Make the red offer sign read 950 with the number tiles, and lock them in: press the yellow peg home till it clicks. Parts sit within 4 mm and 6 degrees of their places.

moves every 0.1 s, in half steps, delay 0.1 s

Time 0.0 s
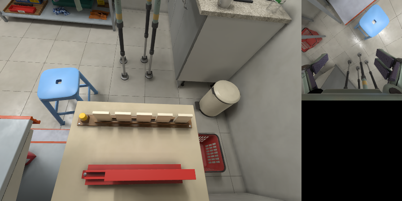C562 R421589405502599489418508557120e414560496

hold
B503499499
B512497498
B524494496
B537491494
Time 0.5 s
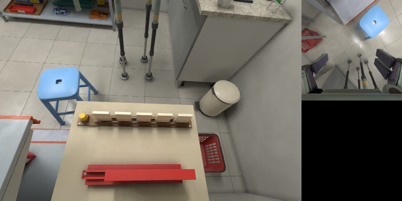C562 R420588401502599489419508558120e414560491

B548488491
B555486490
B560485489
B563484488
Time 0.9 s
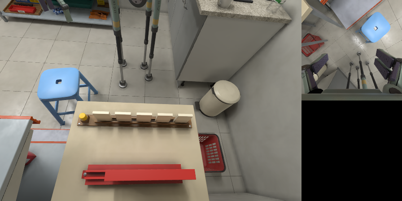C562 R415589379501599489420508560120e412560470

B564484488
B563484489
B558485490
B550487491
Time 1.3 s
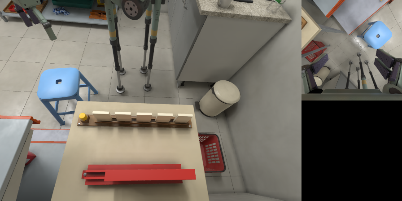C562 R409589354501599489422508563120e408560446

B540490492
B529493494
B518495497
hold
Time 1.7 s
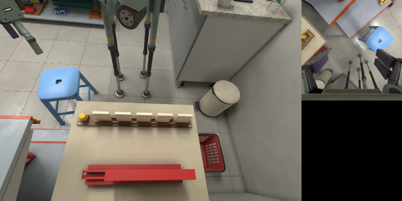C562 R405589342501599489424508564120e406560433

hold
hold
hold
hold
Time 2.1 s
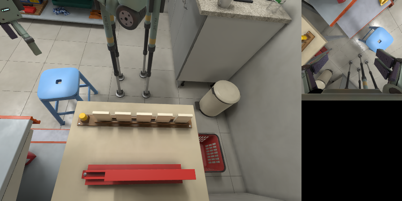C562 R405589342501599489424508564120e406560433

hold
R518500481494496502460
R537502459488490501460
R557502440480484503460e490510478
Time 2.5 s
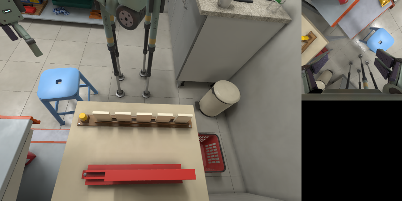C562 R409589338501599485421510561116e405562431

R567502431476480504460e489510474
R576502427472478505460e488514470
R578502426470478506460e488518468
R577502432471478508500e490516470
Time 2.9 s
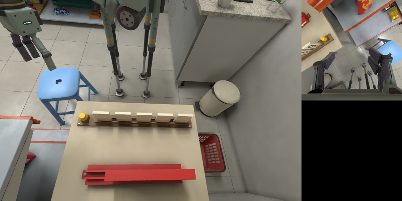C562 R424589323500594467413517546082e402564425

R577502437471478509500e490514470
R576500443470478510500e491516471
R577500447470478510500e493512473
R575502454470480512500e494510477
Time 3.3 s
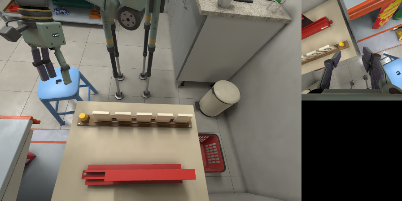C562 R440590310500585448405517528061e401566418

R572502459470482512500e495510474
R571502463471482514500e496506476
R568500468471482514500e498504478
R568500474471482516500
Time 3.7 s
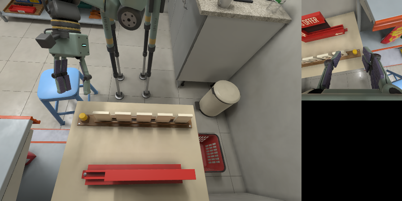C562 R455590302500573432401511512061e400567413

R563502481471484516500
R553502488475486515500
R542500493480490511500
R524500496487494507500
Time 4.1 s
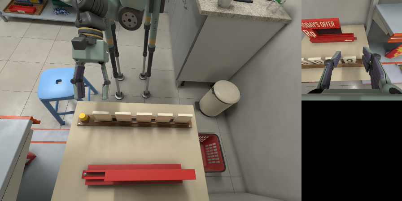C562 R467590299500559420400502501061e400567408

hold
hold
R500500500500500500500
hold
hold
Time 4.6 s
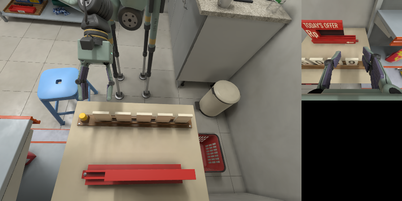C562 R468590299501557418400500499061e400568408

R499520490506500500500
R499540480510500499500e502496475
R499548482508500500500e501500479
R500546492
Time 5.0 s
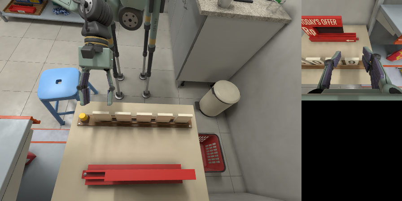C562 R468597296500561421400500500061e400567404

R500552494
R499562490
R499568488
R499564490
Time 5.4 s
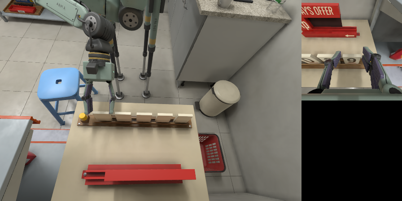C562 R468609294501562421400500499061e399574401

R502548493
R501532496500500500489
R499516498
R499506498
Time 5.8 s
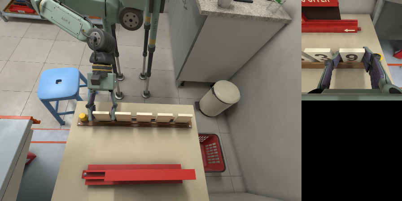C562 R468617293501561421400500499055e398579399

hold
hold
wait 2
R500472500
R500440500
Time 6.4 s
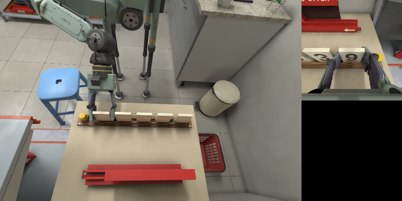C562 R468617293501562421400500499054e398577399

R499418498
R499416488
R498442451e514462467
R498474412
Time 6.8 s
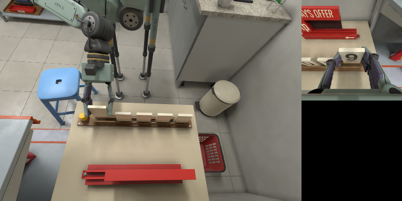C562 R468600291500562421400500499054e400568397

R498498389
R497510387
R498516389
R498522391e528510418
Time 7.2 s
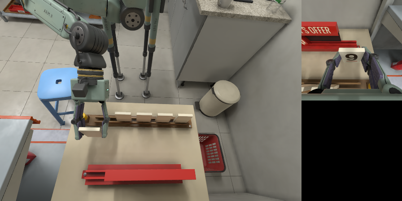C562 R467600268501562422400500499054e405569379

R500526397
R500526413
R500520446
R500512475
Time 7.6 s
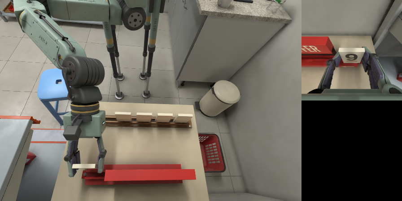C562 R467605248501562422400500499054e410571366

R500506492
hold
hold
hold
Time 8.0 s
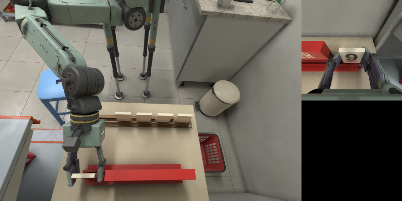C562 R467606246501561421400500499054e410572365

R502512499
R502524499
R502530501
R502526501500500500510
R500514500500500500506
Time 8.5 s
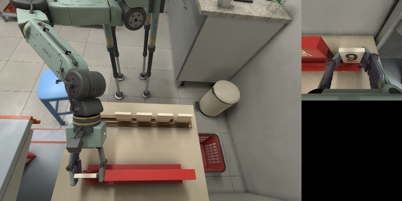C562 R468611246501561421400500499054e410575364

R500506500
hold
R501500502
R498500507501490502500
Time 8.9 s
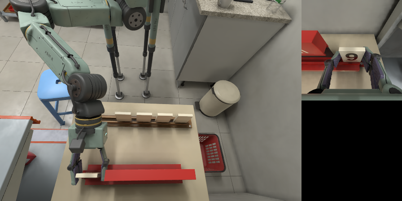C562 R468612246501561421400500499060e410576364

R493500514501478502500
R489500521502468499500
R498498523501464498500
R527498516499474498500
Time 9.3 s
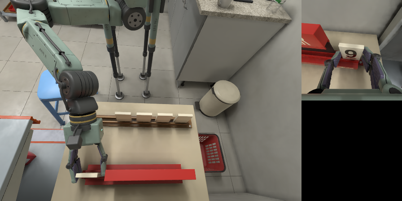C562 R466612250514562423402500482060e405577372

R560500507500488500500e508494483
R579502502e521486461
R577500501e524486459
R560500501
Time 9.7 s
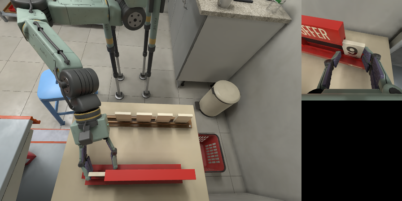C562 R479612251520562424403500474060e409575366

R541500500
R521500501
hold
hold
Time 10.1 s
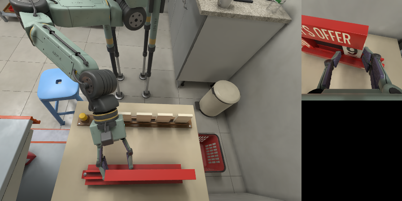C562 R486612251520562424403500474060e411575363

hold
R489484530
R485466562
R502458578498504501500
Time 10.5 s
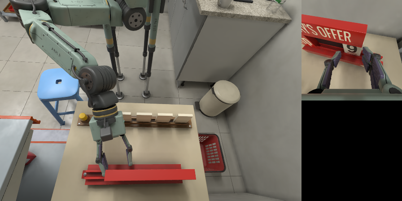C562 R484608258520562424403500474060e408573368

R534464576498506501500
R568476561500508500500e516462490
R591484549500512500500
R601490540498512501500
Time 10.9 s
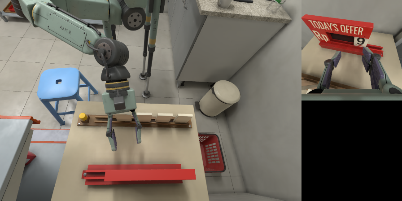C562 R496603271515561422402500481060e411566367

R605490539498512499500
R605490539498512499500e569492410
R603490539498514501500e580502403
R603492539498512501500e594512401
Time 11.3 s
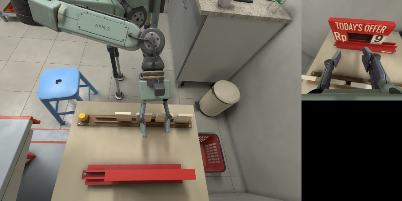C562 R519601279508560420401500490060e426563349

R601490540496512501500e603500413
R597492547498512499500e612482430
R589496555498512501500
R555502554
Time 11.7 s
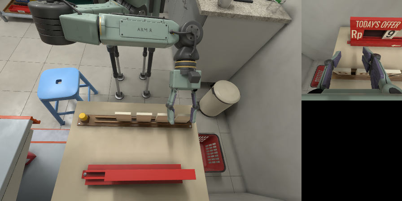C562 R539599290501558419400500499060e448560333

R525508547500502500500
R505508528
hold
R500500500500500500500
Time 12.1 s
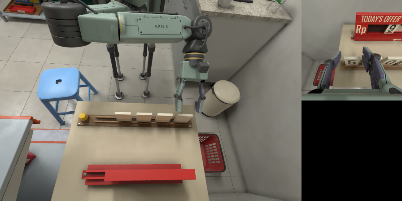C562 R542600296500558418400500500060e453559332

hold
R499504498
R499530496
R498556492498500501500
R499568490
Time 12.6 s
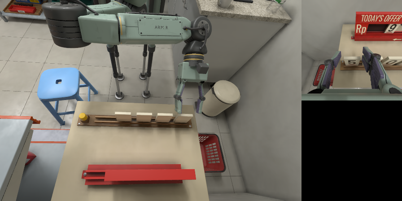C562 R542604295500558418400500500060e453561330

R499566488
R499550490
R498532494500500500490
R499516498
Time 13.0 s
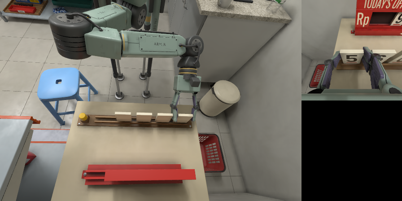C562 R542616293500557418400500500060e454566328

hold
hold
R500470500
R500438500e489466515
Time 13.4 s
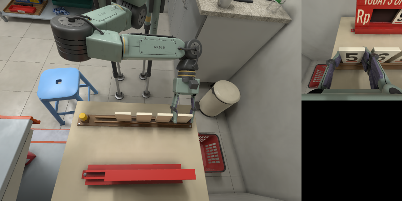C562 R542617293500557418400499500054e454566328

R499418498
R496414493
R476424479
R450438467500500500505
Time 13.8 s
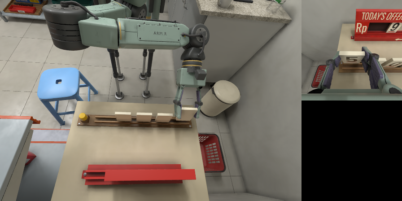C562 R541600292500557418400500500055e450559333

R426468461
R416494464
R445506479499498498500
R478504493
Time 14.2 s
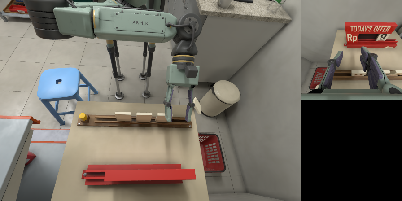C562 R526594285500557418400500500050e435562341

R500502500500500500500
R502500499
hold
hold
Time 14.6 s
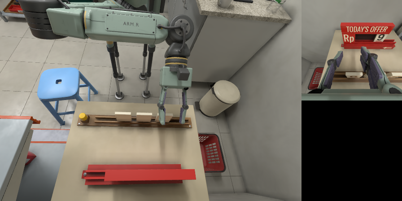C562 R525595284501557418400500499050e435562341

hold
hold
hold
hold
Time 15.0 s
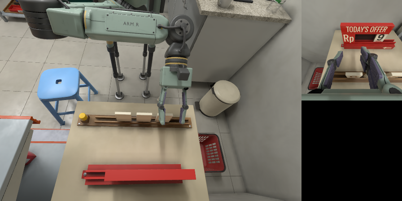C562 R525595284501557418400500499050e435562341

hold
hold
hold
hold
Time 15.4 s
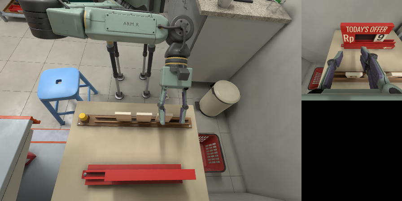C562 R525595284501557418400500499050e435562341

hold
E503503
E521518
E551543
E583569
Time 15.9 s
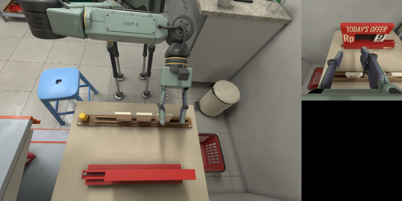C562 R525595284501557418400500499050e435562341

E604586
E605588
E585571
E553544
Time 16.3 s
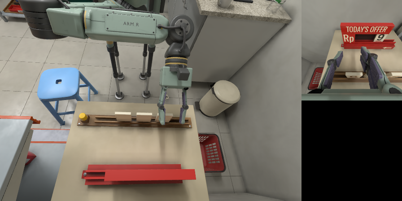C562 R525595284501557418400500499050e435562341

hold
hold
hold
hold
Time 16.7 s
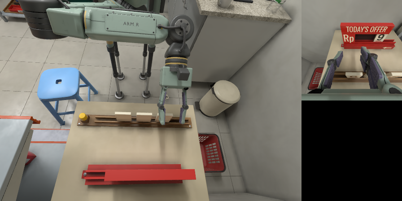C562 R525595284501557418400500499050e435562341

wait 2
B499500500
B493502500
B482505500
B470508500
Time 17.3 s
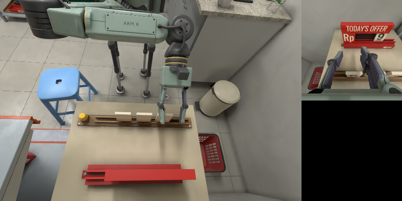C562 R526595287501558418400500499050e435562344

B459511500
B450513500
B443515500
B439516500
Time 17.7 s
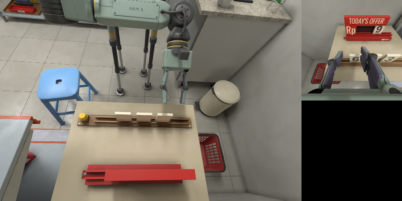C562 R529595308501557418400500499050e438562364

B435518500
B435518500
B435517500
B439516500
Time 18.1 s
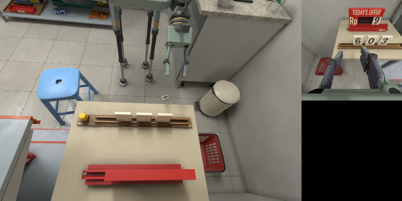C562 R533595336501557418400500499050e442562393

B446514500
B454512500
B462510500
B472507500
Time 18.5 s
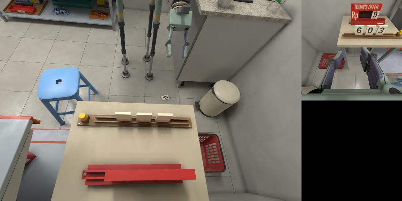C562 R536594357501557418400500499050e445562414

B485504500
hold
hold
hold
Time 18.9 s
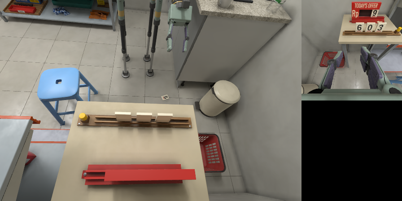C562 R536595361501557418400500499050e446562418

hold
hold
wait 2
R500504500
R500512500e500512500
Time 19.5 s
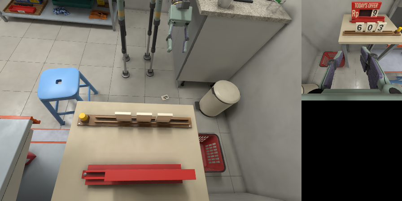C562 R536595361501557418400500499050e446562417

R500520500e500520500
R500526500e500526500
R500528500e500530500
R500536500e500538500
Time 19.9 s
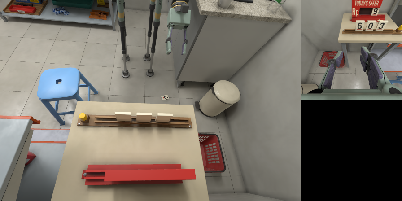C562 R536599361501557418400500499050e446568417

R500544500e500542500
R500548500e500544500
R500552500e501548498
R500548500e501544498
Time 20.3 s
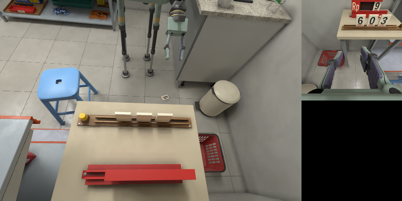C562 R536609361501557418400500499050e446577417

R500544500e500542500
R500542500e500542500
R500538500e500540500
R500536500e500538500
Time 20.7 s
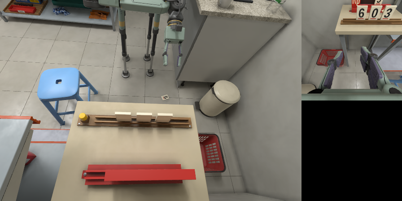C562 R536619361501557418400500499050e446586417

R500538500e500538500
R500538500e500538500
R500540500e500540500
R500538500e500538500
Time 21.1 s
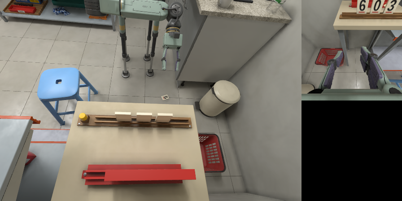C562 R536627361501557418400500499050e446594417

R500538500e500538500
R500538500e500538500
R500536500e499538502
R500542500e500542500
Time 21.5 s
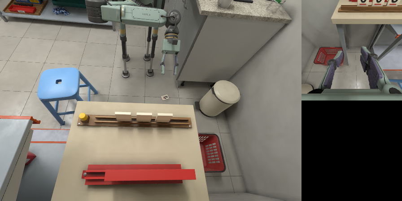C562 R536635361501557418400500499050e446602417

R500542500e500542500
R500542500e500542500
R500540500e500542500
R500540500e500542500
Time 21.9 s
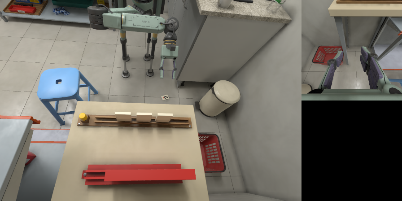C562 R536644361501557418400500499050e446611417

R500542500e500542500
R500542500e500542500
R500542500e500542500
R500540500e500542500
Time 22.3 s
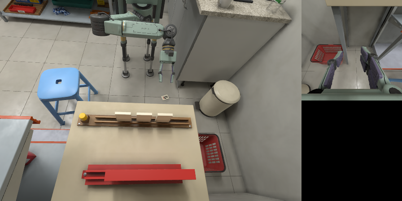C562 R536652361501557418400500499050e446620417

R500542500e500542500
R500542500e500542500
R500544500e500542500
R500540500e500540500
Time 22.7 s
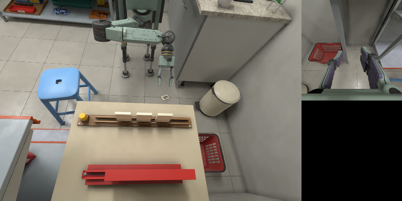C562 R536661361501557418400500499050e446629417

R500540500e500540500
R500540500e500540500
R500540500e500540500
R500540500e500540500
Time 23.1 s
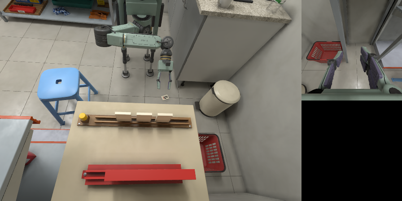C562 R536670361501557418400500499050e446638417

R500538500e500540500
R500542500e500542500
R500542500e500542500
R500540500e500540500
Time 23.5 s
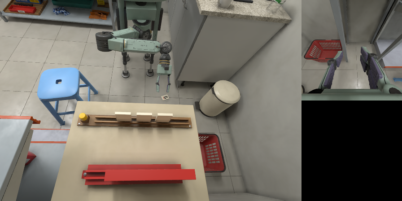C562 R536679361501557418400500499050e446646417

R500540500e500540500
R500540500e500540500
R500540500e500540500
R500538500e499540502
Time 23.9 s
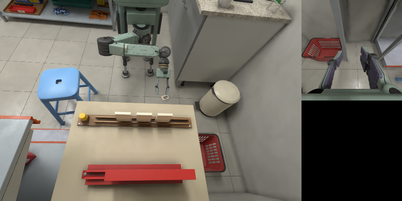C562 R536687361501557418400500499050e446655417

R500532500e499538502
R500526500e499532502
R500520500e499522502
R500514500e500514500
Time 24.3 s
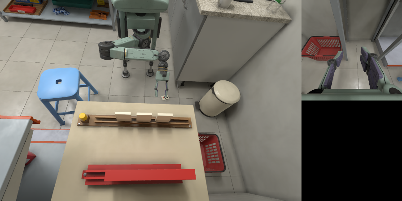C562 R536693361501557418400500499050e446661418

hold
hold
R506520506504496508520
R514540513508490515500
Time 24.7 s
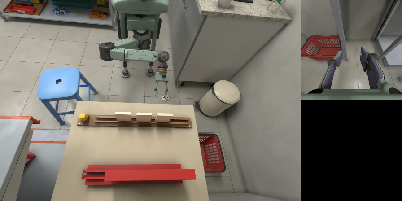C562 R536695361501558418400500499050e446662417

R521558520514484522500
R525566525514482526500
R528572529516480529500
R530574531518478527500
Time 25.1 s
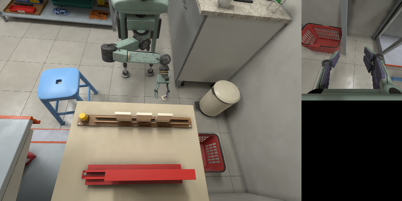C562 R541707366499565424402483487070e452662413

R528572530519478525500
R529574533517476525500
R528574535517476525500e539506477
R528574537517476525500
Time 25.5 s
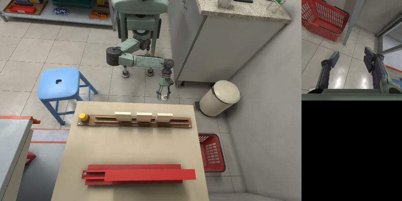C562 R547723372498573432411468468070e460664408

R528572537518474523500
R527570539518474521500
R526572541520474522500
R528572543518472521500
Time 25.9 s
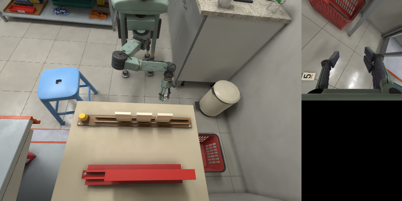C562 R553738380496581442425459448070e469668403

R528572543519472519500
R527572545519472519500
R529572546517472518500
R528572548518470517500e548528484
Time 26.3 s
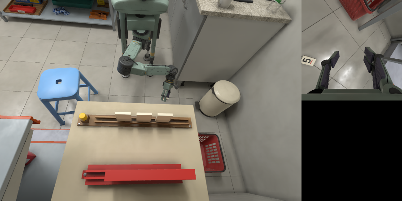C562 R559754390495588452444458429070e479675398

R528572549520470515500
R528572549520470515500
R528570549519470513500
R527572551519468513500
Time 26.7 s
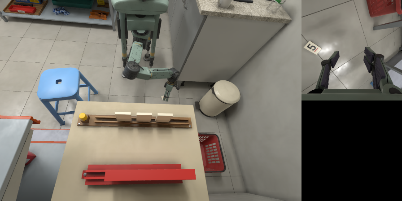C562 R565769400493593463466463413070e489682396

R526572553519468513500
R528572556520468511500
R528570556520470509500
R525572557518468508500e548542502
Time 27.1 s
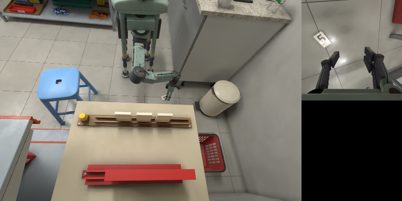C562 R570784411492596475491474404070e499692395

R525572557518468508500
R525570557519468506500
R526572560520468505500
R524570559520468505500
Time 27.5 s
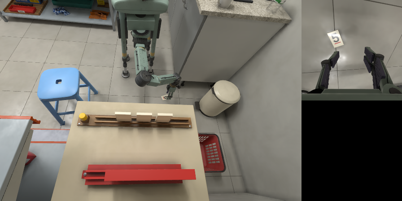C562 R576800423491599486515488402070e509703396

R521558549516472503500
R518548542515476501500
R511530525508486501500
R503512510504494499500
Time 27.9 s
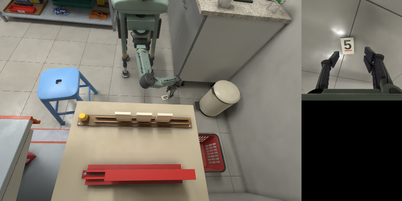C562 R580811434490599496534499406070e515710398

R501502503
hold
hold
hold
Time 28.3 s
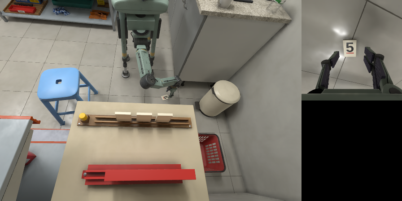C562 R580812434490599497535500406070e515711398

R496530505
R494560511500498500496
R494572513500496500500e517536512
R496564507
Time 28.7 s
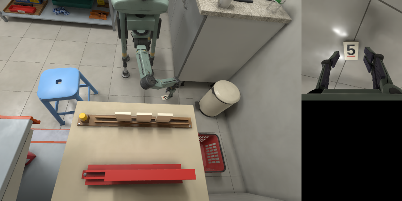C562 R579822436490599497536500407066e517716400

R499552504500498500500
R499540504
R500526500
R500514500
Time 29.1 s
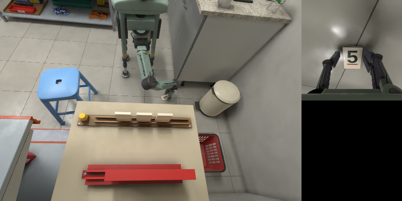C562 R579831437490599497537500407066e519721402

R501506498
hold
hold
R499502502
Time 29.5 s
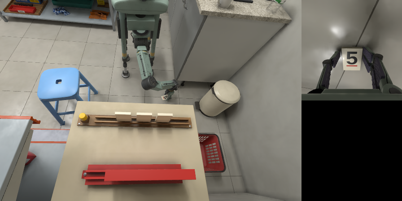C562 R579832436491599496537500407066e518722402

hold
R500500500
R501498498500502500482
hold
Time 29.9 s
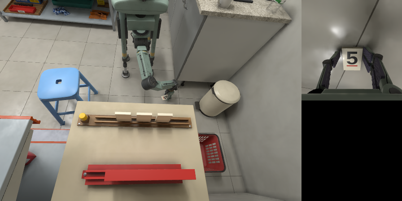C562 R579832436491599496537500407065e518722402

R501498498
hold
hold
hold
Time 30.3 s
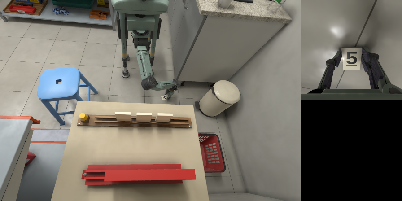C562 R579831436491599496536499407054e518721402

hold
hold
R500478500
R499454497
R494432481
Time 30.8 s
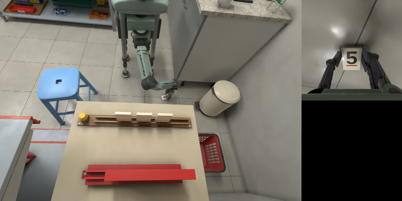C562 R579827436491599496536499407054e517719401

R484424465496504501500
R475426443487516500500
R467436428479524499500
R462440419478526497500
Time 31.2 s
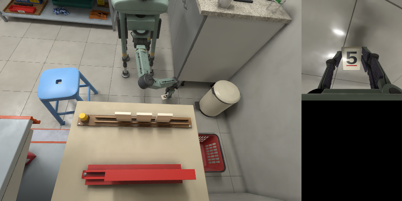C562 R574812425491599488527491404054e509708397

R459438416478526497500
R457440414477526494500e446444492
R457440416477526494500e449440495
R454438417477526492500e442446497
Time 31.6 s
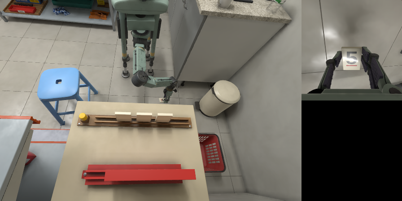C562 R565799407491596474508474404054e497696395

R452436418477526492500
R449438421478526490500
R447436421476526490500
R446434423475526487500
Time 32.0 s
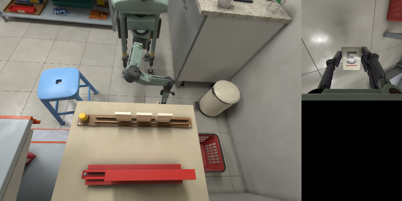C562 R555785390492591460487459410054e482685396

R445432424475526487500
R444432428475524485500
R443432430475524485500
R442432436476524483500
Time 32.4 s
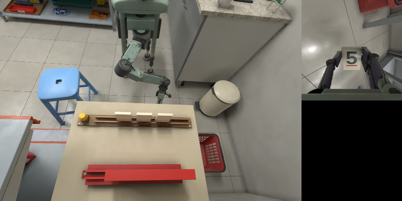C562 R543771375493584446467447422054e468677401

R440428435475524481500
R440430442475522481500
R437428443473522480500
R440430448474522478500
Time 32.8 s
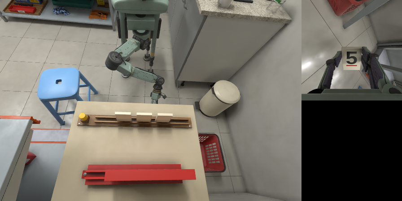C562 R530755362494574433447440440054e453670410

R438430452474522476500
R439430456477520475500
R439428460477518475500
R440428465475516475500
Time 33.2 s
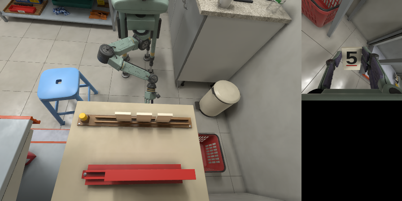C562 R517740352495562422429443459054e439668421

R441430469475516475500
R441432476475516475500
R440428478475514473500
R443430483476512471500
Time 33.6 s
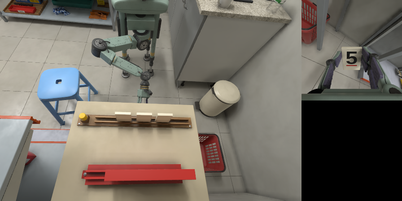C562 R504725347497548412415453478054e427669434

R441428486476512471500
R442428491476510471500
R443428493476510471500
R444428498475508468500
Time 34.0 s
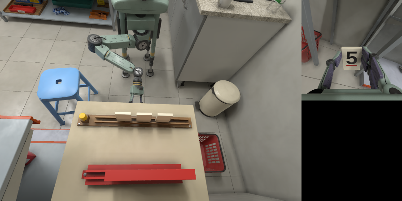C562 R492710345498533406405470492054e417674449

R447430501477506469500
R447430505477506469500
R453436509478504471500
R463450511482502477500
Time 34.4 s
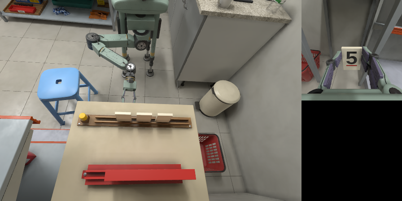C562 R481695346500517402400491499054e411683463

R471462509487502483500
R485478506491502490500
R493490502
hold
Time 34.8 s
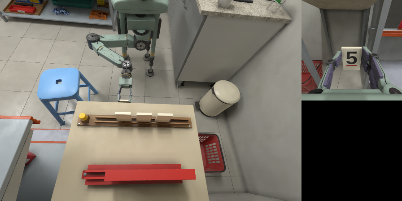C562 R477690347500510401400500500054e409688468

hold
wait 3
R500496500
R500490500e500492500
R500484500e500484500
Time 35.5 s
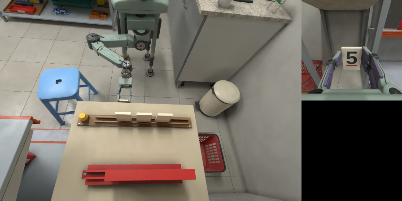C562 R477689347500510401400499500054e409687468

R500476500e500476500
R500470500e500470500
R500464500e500464500
R500460500e500460500
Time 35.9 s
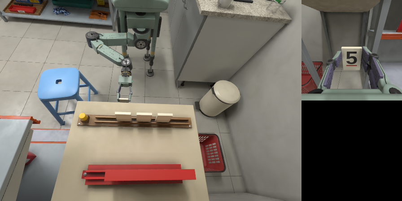C562 R477684347500510401400499500054e409681468

R500454500e500456500
R500446500e499448502
R500456500e499454502
R500464500501500498500e499462502
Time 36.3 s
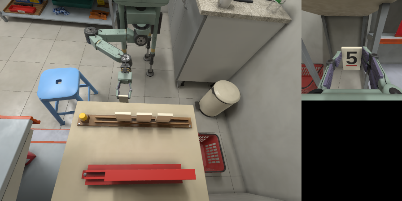C562 R477673347500510401400499500054e409671468

R500470500e497470501
R500462500e497464501
R500454500e500456500
R500458500e500458500
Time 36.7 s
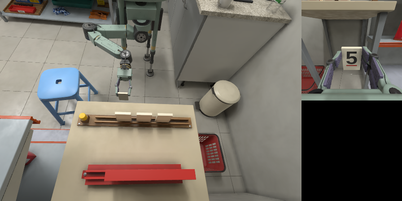C562 R477666347500511401400500500054e409663468

R500460500e500460500
R500460500e500462500
R500464500e500466500
R500468500e500468500
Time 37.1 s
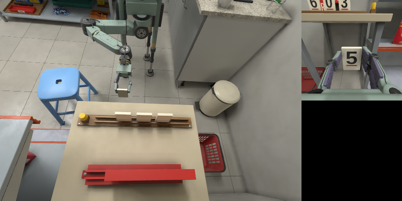C562 R477657347500511401400500500054e409655468

R500468500e497468501
R500462500e500460500
R500458500e500458500
R500460500e500460500
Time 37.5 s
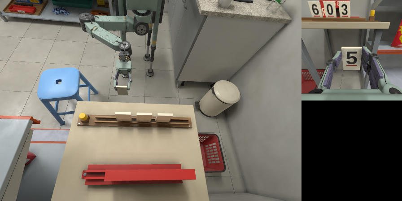C562 R477649347500511401400500500054e409647468

R500460500e500462500
R500462500e500464500
R500468500e497466501
R500460500e500460500
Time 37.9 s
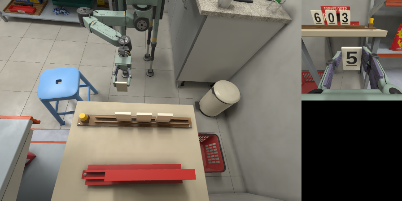C562 R477642347500511401400500500054e409639468

R500456500e500456500
R500458500e500458500
R500460500e500460500
R500460500e497460501
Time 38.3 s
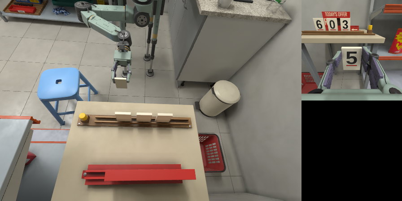C562 R477633347500511401400500500054e409630468

R500458500e500458500
R500458500e500460500
R500464500e500464500
R500464500e500464500
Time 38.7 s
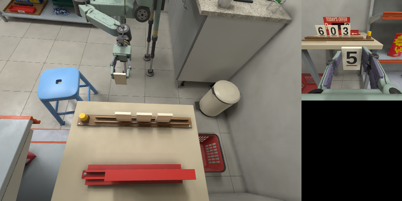C562 R477624347500511401400500500054e409622468

R500462500e497462501
R500458500e497460501
R500456500e500456500
R500456500e500456500
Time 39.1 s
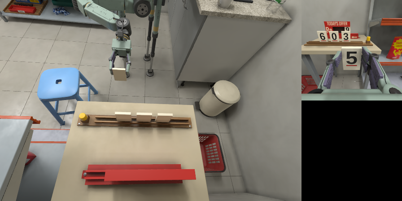C562 R477616347500511401400500500054e409613468

R500460500e500460500
R500460500e500460500
R500458500e500458500
R500458500e500458500
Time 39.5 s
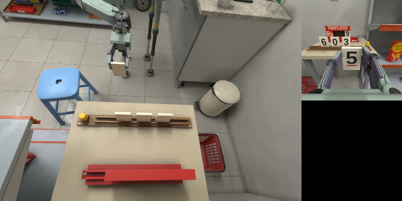C562 R477607347500511401400500500054e409604468

R500462500e497462501
R500458500e500458500
R500456500e500458500
R500458500e500460500
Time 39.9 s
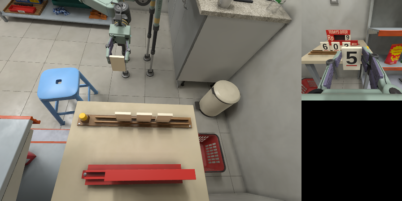C562 R477598347500511401400500500054e409595468

R500466500e500466500
R500472500e497470501
R500478500e497478501
R500486500
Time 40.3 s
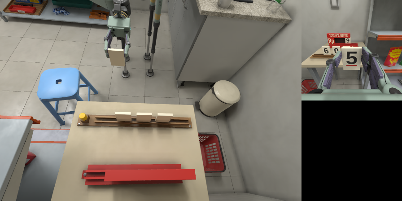C562 R477591347500511401400500500054e409589468

R500492500
hold
hold
hold
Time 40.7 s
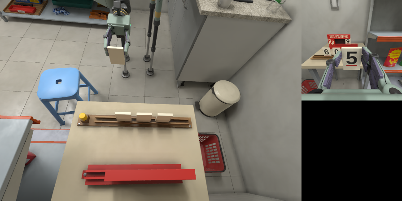C562 R477590347500511401400500500054e409588468

hold
B502500500
B507498500
B517495500
B529492500
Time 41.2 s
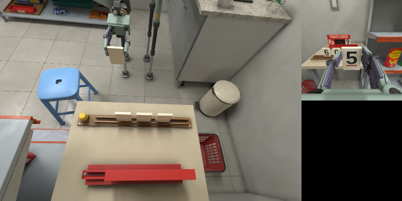C562 R477590345500511401400500500054e409588465

B541489500
B550487500
B556485500
B561483500
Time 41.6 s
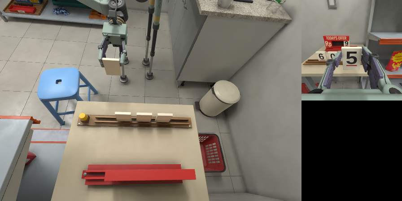C562 R474590327500511401400500500054e406588444

B564482500
B565482500
B564483500
B559484500
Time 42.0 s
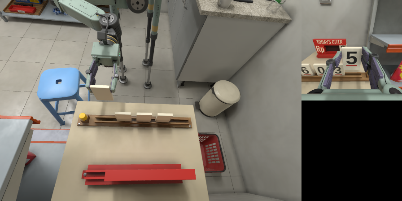C562 R470590299500511401400500500054e401588416

B554486500
B545488500
B535490500
B525493500
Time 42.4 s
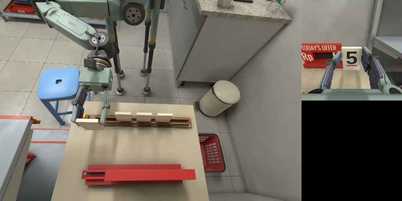C562 R467590277500511401400500500054e398588396

B513496500
hold
hold
hold
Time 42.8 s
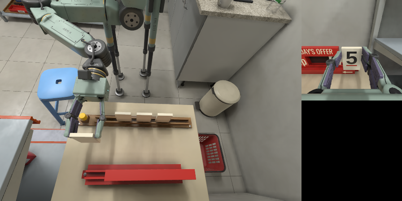C562 R466590272500511401400500500054e398588392

hold
hold
hold
R501510477
R503524453
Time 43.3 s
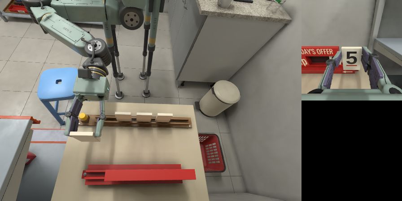C562 R466590272500511401400500500054e398589391

R505536430
R504542421
R502542425502500501500
R502540437
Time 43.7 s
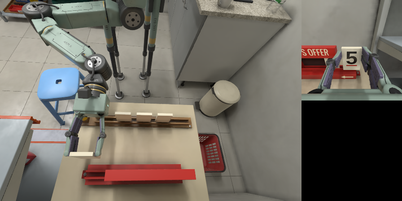C562 R466598257500511401400500500054e401595379

R503528461
R500514481
R500504494
R501502498
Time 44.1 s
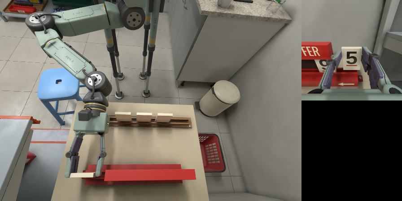C562 R466602249500511401400500500054e403597375

hold
hold
R500512500
R500524500
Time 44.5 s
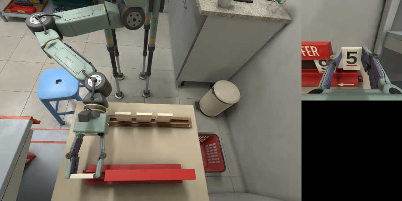C562 R467603249500511401400500500054e403598374

R500528500
R500522500
R500514500
R500510500
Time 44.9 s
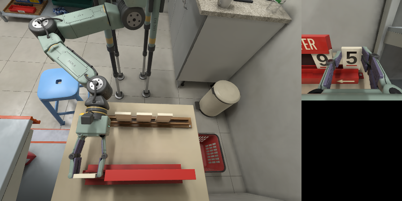C562 R467608249500511401400500500054e403602375

hold
hold
R500502500500500500510
R500502500500500500506
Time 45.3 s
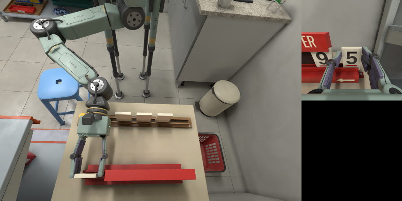C562 R467609249500511401400500500054e404603375

hold
hold
R500500500502498501500
R500502500511498499500
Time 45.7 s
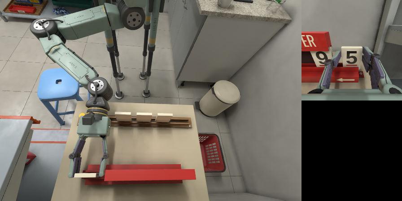C562 R467609249500511401400500500060e403602375

R497504501521498501500
R499506502529496501500
R499510504535494501500
R499510504538494500500
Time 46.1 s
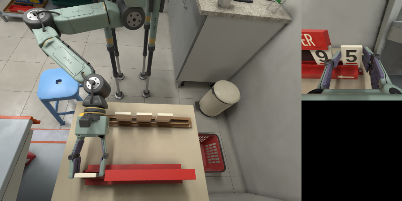C562 R466610249503527404400499497060e404585374

R499508504535490501500
R496506505533482503500e520400509
R494502506527476503500e516424516
R500500506520474503500e513448513
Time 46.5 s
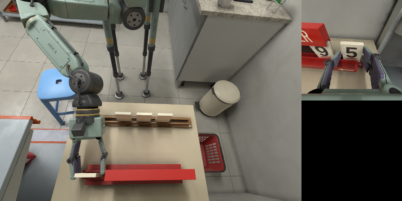C562 R466612250511550414401499487060e407565376

R515500507515476501500e508476503
R543500504508484501500e505506485
R567500502e509516467
R578502501
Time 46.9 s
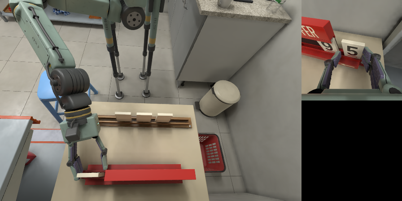C562 R471612251522557421404500473060e409564373

R573498502
R552500501
R538502500
R519502500
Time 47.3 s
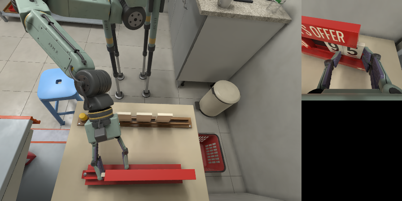C562 R485612251522557421404500473060e412565366

hold
hold
hold
R491486527e487496525
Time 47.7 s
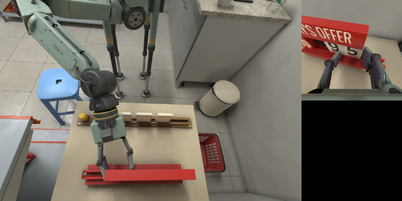C562 R486612251522557421404500473060e412565366

R483470556e473506548
R488458578500504500500e472498558
R503460585502508501500e482482553
R532470580504514501500e496488518
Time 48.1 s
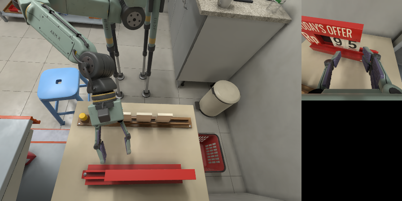C562 R484604266519557420403500476060e407564377

R557478574504520501500e509496480
R571482571504522499500e524502449
R570482572504522501500e533494439
R563486576502520501500e538484443
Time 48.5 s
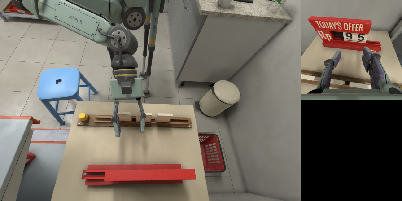C562 R497600281508559420400500491060e411563369

R554492577502518501500e534494444
R534500567e522506461
R515508549502506501500
R504506527
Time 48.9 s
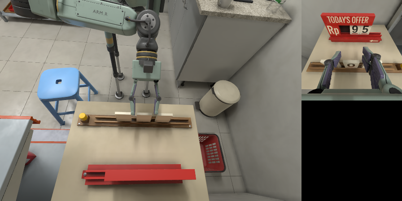C562 R505600295501560420400500499060e416563362

hold
hold
hold
R501528496
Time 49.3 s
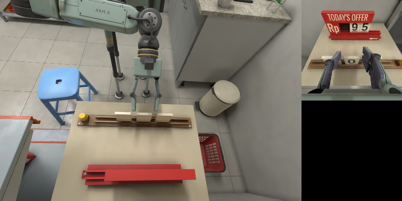C562 R505600296500560420400500500060e416562362

R501556490
R501570485
R500564487
R501550492
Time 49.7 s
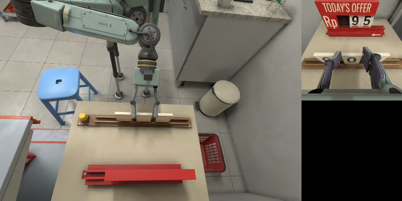C562 R505613294500560420400500500060e416568358

R499532496500500500490
R501516498
R500508500
R500502500
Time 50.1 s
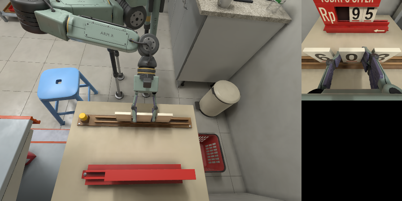C562 R505617293500560420400500500054e416570357

hold
hold
R500472500
R500440500
R499416497
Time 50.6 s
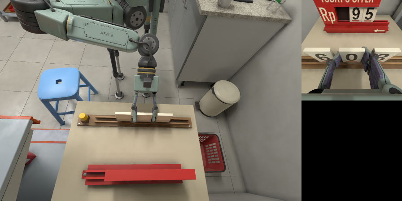C562 R505613293500560420400500500054e416568358

R494414492
R475428473
R455450453
R433478441e467518542
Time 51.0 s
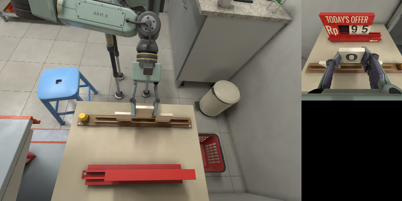C562 R502597289500560420400500500054e414564364

R418500436e464530545
R412512436e464538543
R412514434e471536535
R415514433
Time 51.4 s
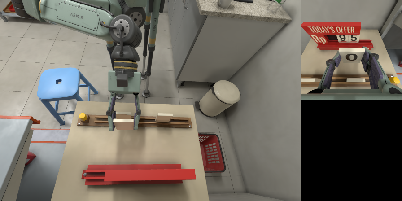C562 R485597276500560420400500500054e407571372

R422516431
R436520421
R454524412
R475526413
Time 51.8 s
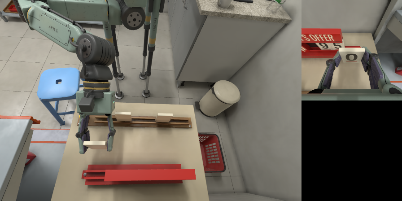C562 R470601260500561420400500500054e406577371

R493524428
R503516454
R504508476
R504502493
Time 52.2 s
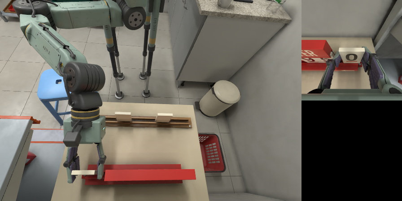C562 R467605247500560420400500500054e409580364

hold
hold
R500500500
R500502500
R500514500
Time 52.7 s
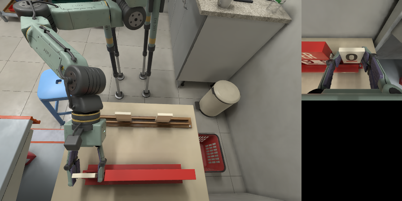C562 R468605246500560420400500500054e410580364

R502528501
R500532500
R500526500500500500510e497506503
R500514500500500500506
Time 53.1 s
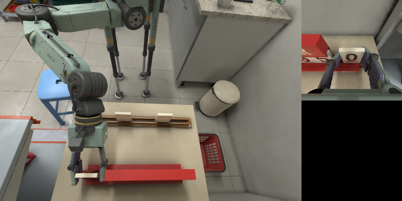C562 R468611246500560420400500500055e409583364

hold
hold
R499500502500498500500
R497500508500490500500
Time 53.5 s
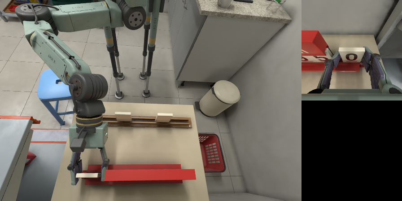C562 R468612246500560420400500499060e409583364

R496500513500480500500
R492500516500472500500
R495500520500468500500
R516500516501474498500
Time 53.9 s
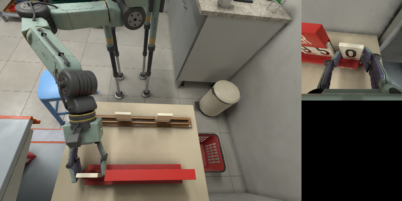C562 R467612250515560421402499481060e405584371

R539498511501484498500
R561500506500492500500
R569500502
R566502499
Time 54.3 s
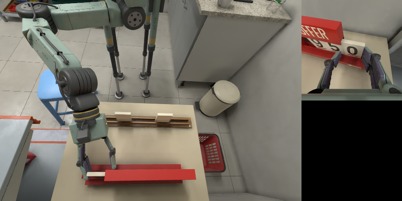C562 R478612251521560423404500474060e407585367

R549500500
R534500501
R523498499
R513500500
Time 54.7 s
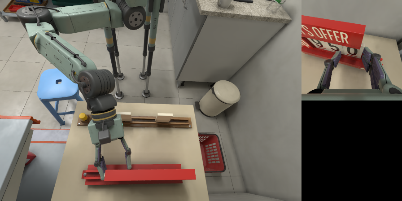C562 R486612251521560423403500474060e410584363

hold
hold
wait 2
R487482532508510496500e492478518
R474466559513520492478e486458535
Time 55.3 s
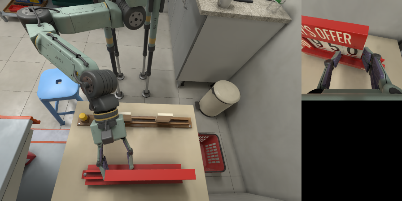C562 R486611253520561424403501476060e409583363

R465462566516528491500e485456539
R465474554518532489500
R468484540521532488500
R468490533521532488500
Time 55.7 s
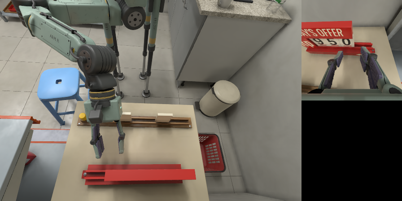C562 R479604265509570429401511498041e407575370

R468492527521532488500
R466496524521534488500
R470496521520534490500
R470498521520534490500
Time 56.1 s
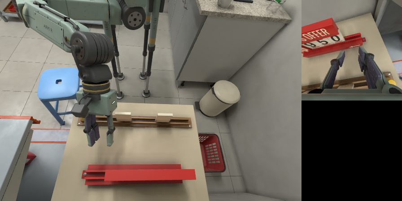C562 R472603271499579439405518524038e408571370

R471498522520532490500e508474501
R469496523520532490500
R469496523520532490500
R470496521521532488500
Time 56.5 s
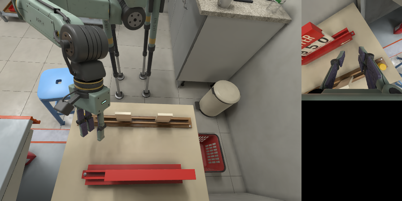C562 R465603276493587452415520549038e409566370

R471496522521532488500
R471496522520532490500
R471498524520532490500e504486501
R471498524518532489500e503484503
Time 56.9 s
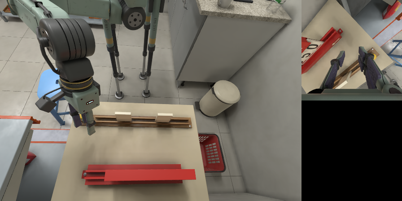C562 R459602281491594468430517570038e410564370

R471500524518532489500e503488503
R473502523520532490500
R475508523521532488500
R479512525521532488500
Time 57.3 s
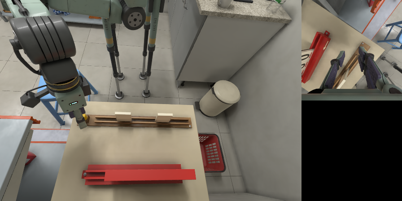C562 R454602286493598483450511586038e411563370

R480522527520534490500
R483528526518532489500e494508504
R489526521516524491500e494508504
R492522516511518493500e497504501
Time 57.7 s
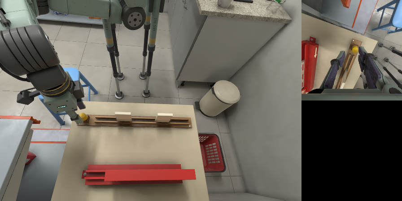C562 R450607291499600497471502596038e410564371

R497512508505510497500e498506499
R499504502e500502500
hold
hold
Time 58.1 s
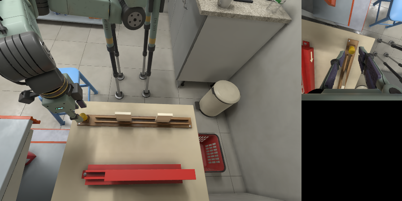C562 R450609292500600500475500597038e409565371

R500524500
R500546500500500500492
R500548500
R500532500500500500462
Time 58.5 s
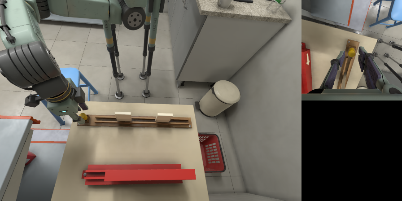C562 R450616292500600500475500597035e408569371

R500516500
R498506499
R500502500
R500502500e502492501
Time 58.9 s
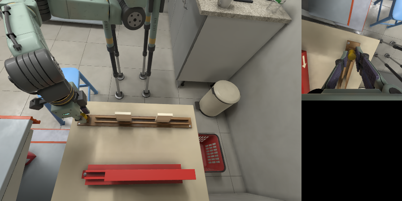C562 R450618292500600500475500597020e408570371

hold
hold
R500472500
R501442498
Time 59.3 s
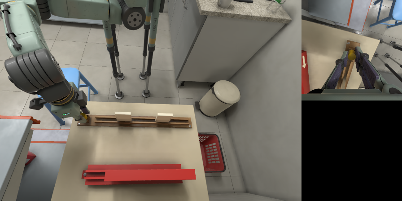C562 R450616292500600500475500597020e408568371

R504424489e520464486
R510426472e529462470
R521456439e542476445
R530488411e555494419
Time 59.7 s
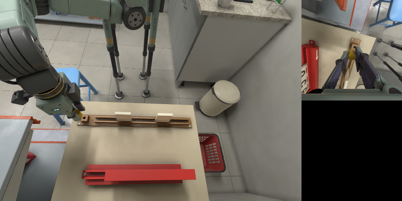C562 R452602286500600500476500597020e414562365

R535508396e564504410
R536510394e570510412
R535510396e578512414
R535510396e589510418
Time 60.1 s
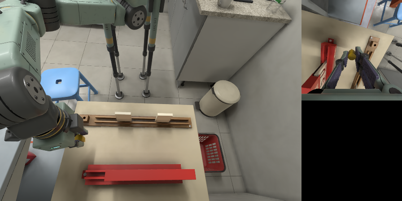C562 R459603264501600501475499597020e429564346

R533510403e593510426
R526508418e589510437
R517508443
R510506472
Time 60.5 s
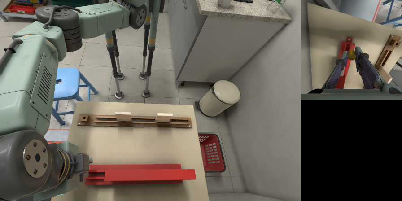C562 R465605247501600501475499597020e448566333

R502502488
R499500496
hold
hold
R523500499
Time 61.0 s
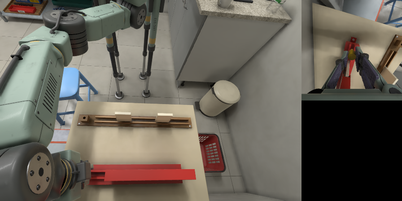C562 R465605246500600500475500597020e449566332

R547502499
R558508498
R549512500
R530520500
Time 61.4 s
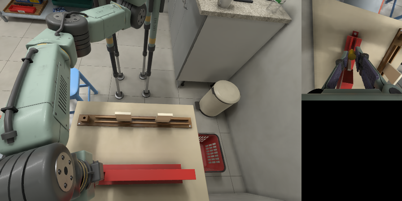C562 R474606245500600500475500597020e452567330

R513528500
R500530500e492506499
R497524501
R501526498
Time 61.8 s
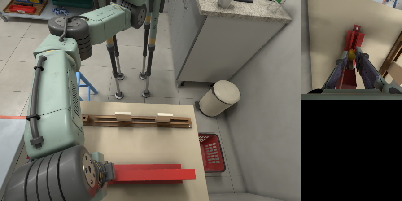C562 R476611246500600500476500597020e451568330

R501528498
R501536498
R501540498
R501530498
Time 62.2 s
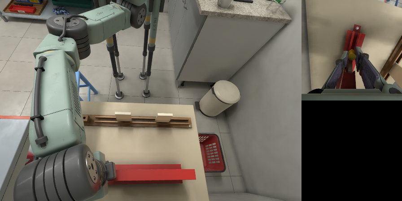C562 R476614246500600499476500597020e449570330

hold
hold
R501512498
R501500498
R501496498
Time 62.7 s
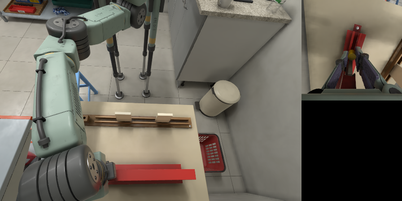C562 R476614246500600499476501597020e449570330

hold
hold
R500500500
hold
hold
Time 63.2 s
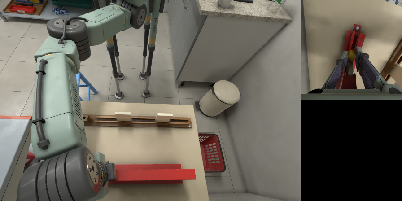C562 R476614246500600500475500597020e450570330

hold
R500500500500500500511
hold
hold
hold
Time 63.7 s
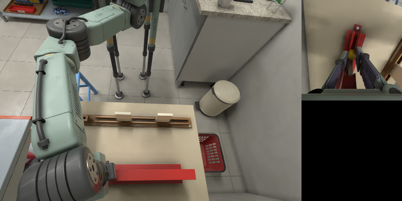C562 R476614246500600500475500597029e450570330

R496490501
R489464501
R474442508499498502540
R454440524499494504540
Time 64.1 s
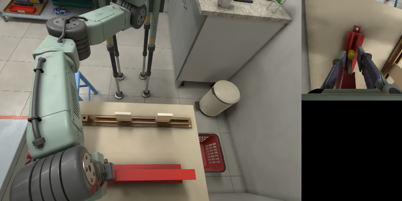C562 R475609246500600500475500597031e450567331

R445450543495488509540
R464460557490482516540e430462557
R485468569489476521536e432458564
R498472573490472522500e443460563
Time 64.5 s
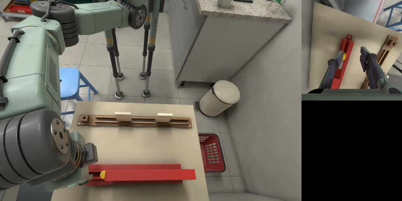C562 R466599256491599494465503594057e437560342

R499476571490474522500e453464558
R497478571490474522500e457468559
R497478571489474521500e460470561
R499478571490474522500e464484551
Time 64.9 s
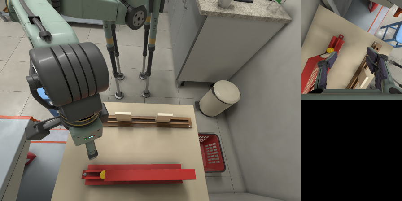C562 R466594271477596482447503585080e427552355

R499480565491476520500e463504540
R499482552492480516500
R499488535494486511500
R501494517
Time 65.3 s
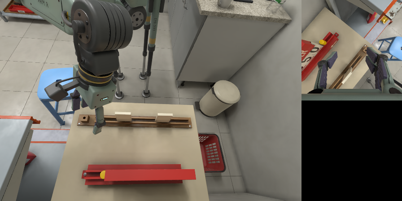C562 R465590284468590471434501575080e420552363

hold
hold
hold
hold
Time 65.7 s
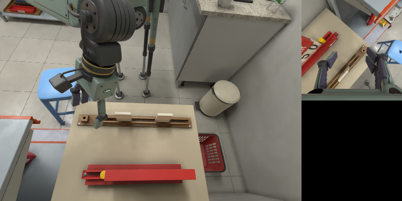C562 R465589285468590470433500574080e420552363

hold
hold
hold
hold
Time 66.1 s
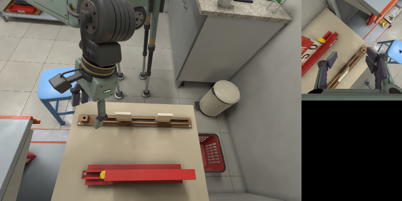C562 R465590285468590470433500574080e420552363

hold
hold
hold
hold
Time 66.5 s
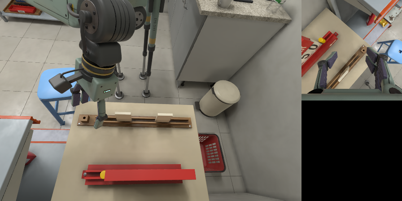C562 R465590285468590470433500574080e420552363

done
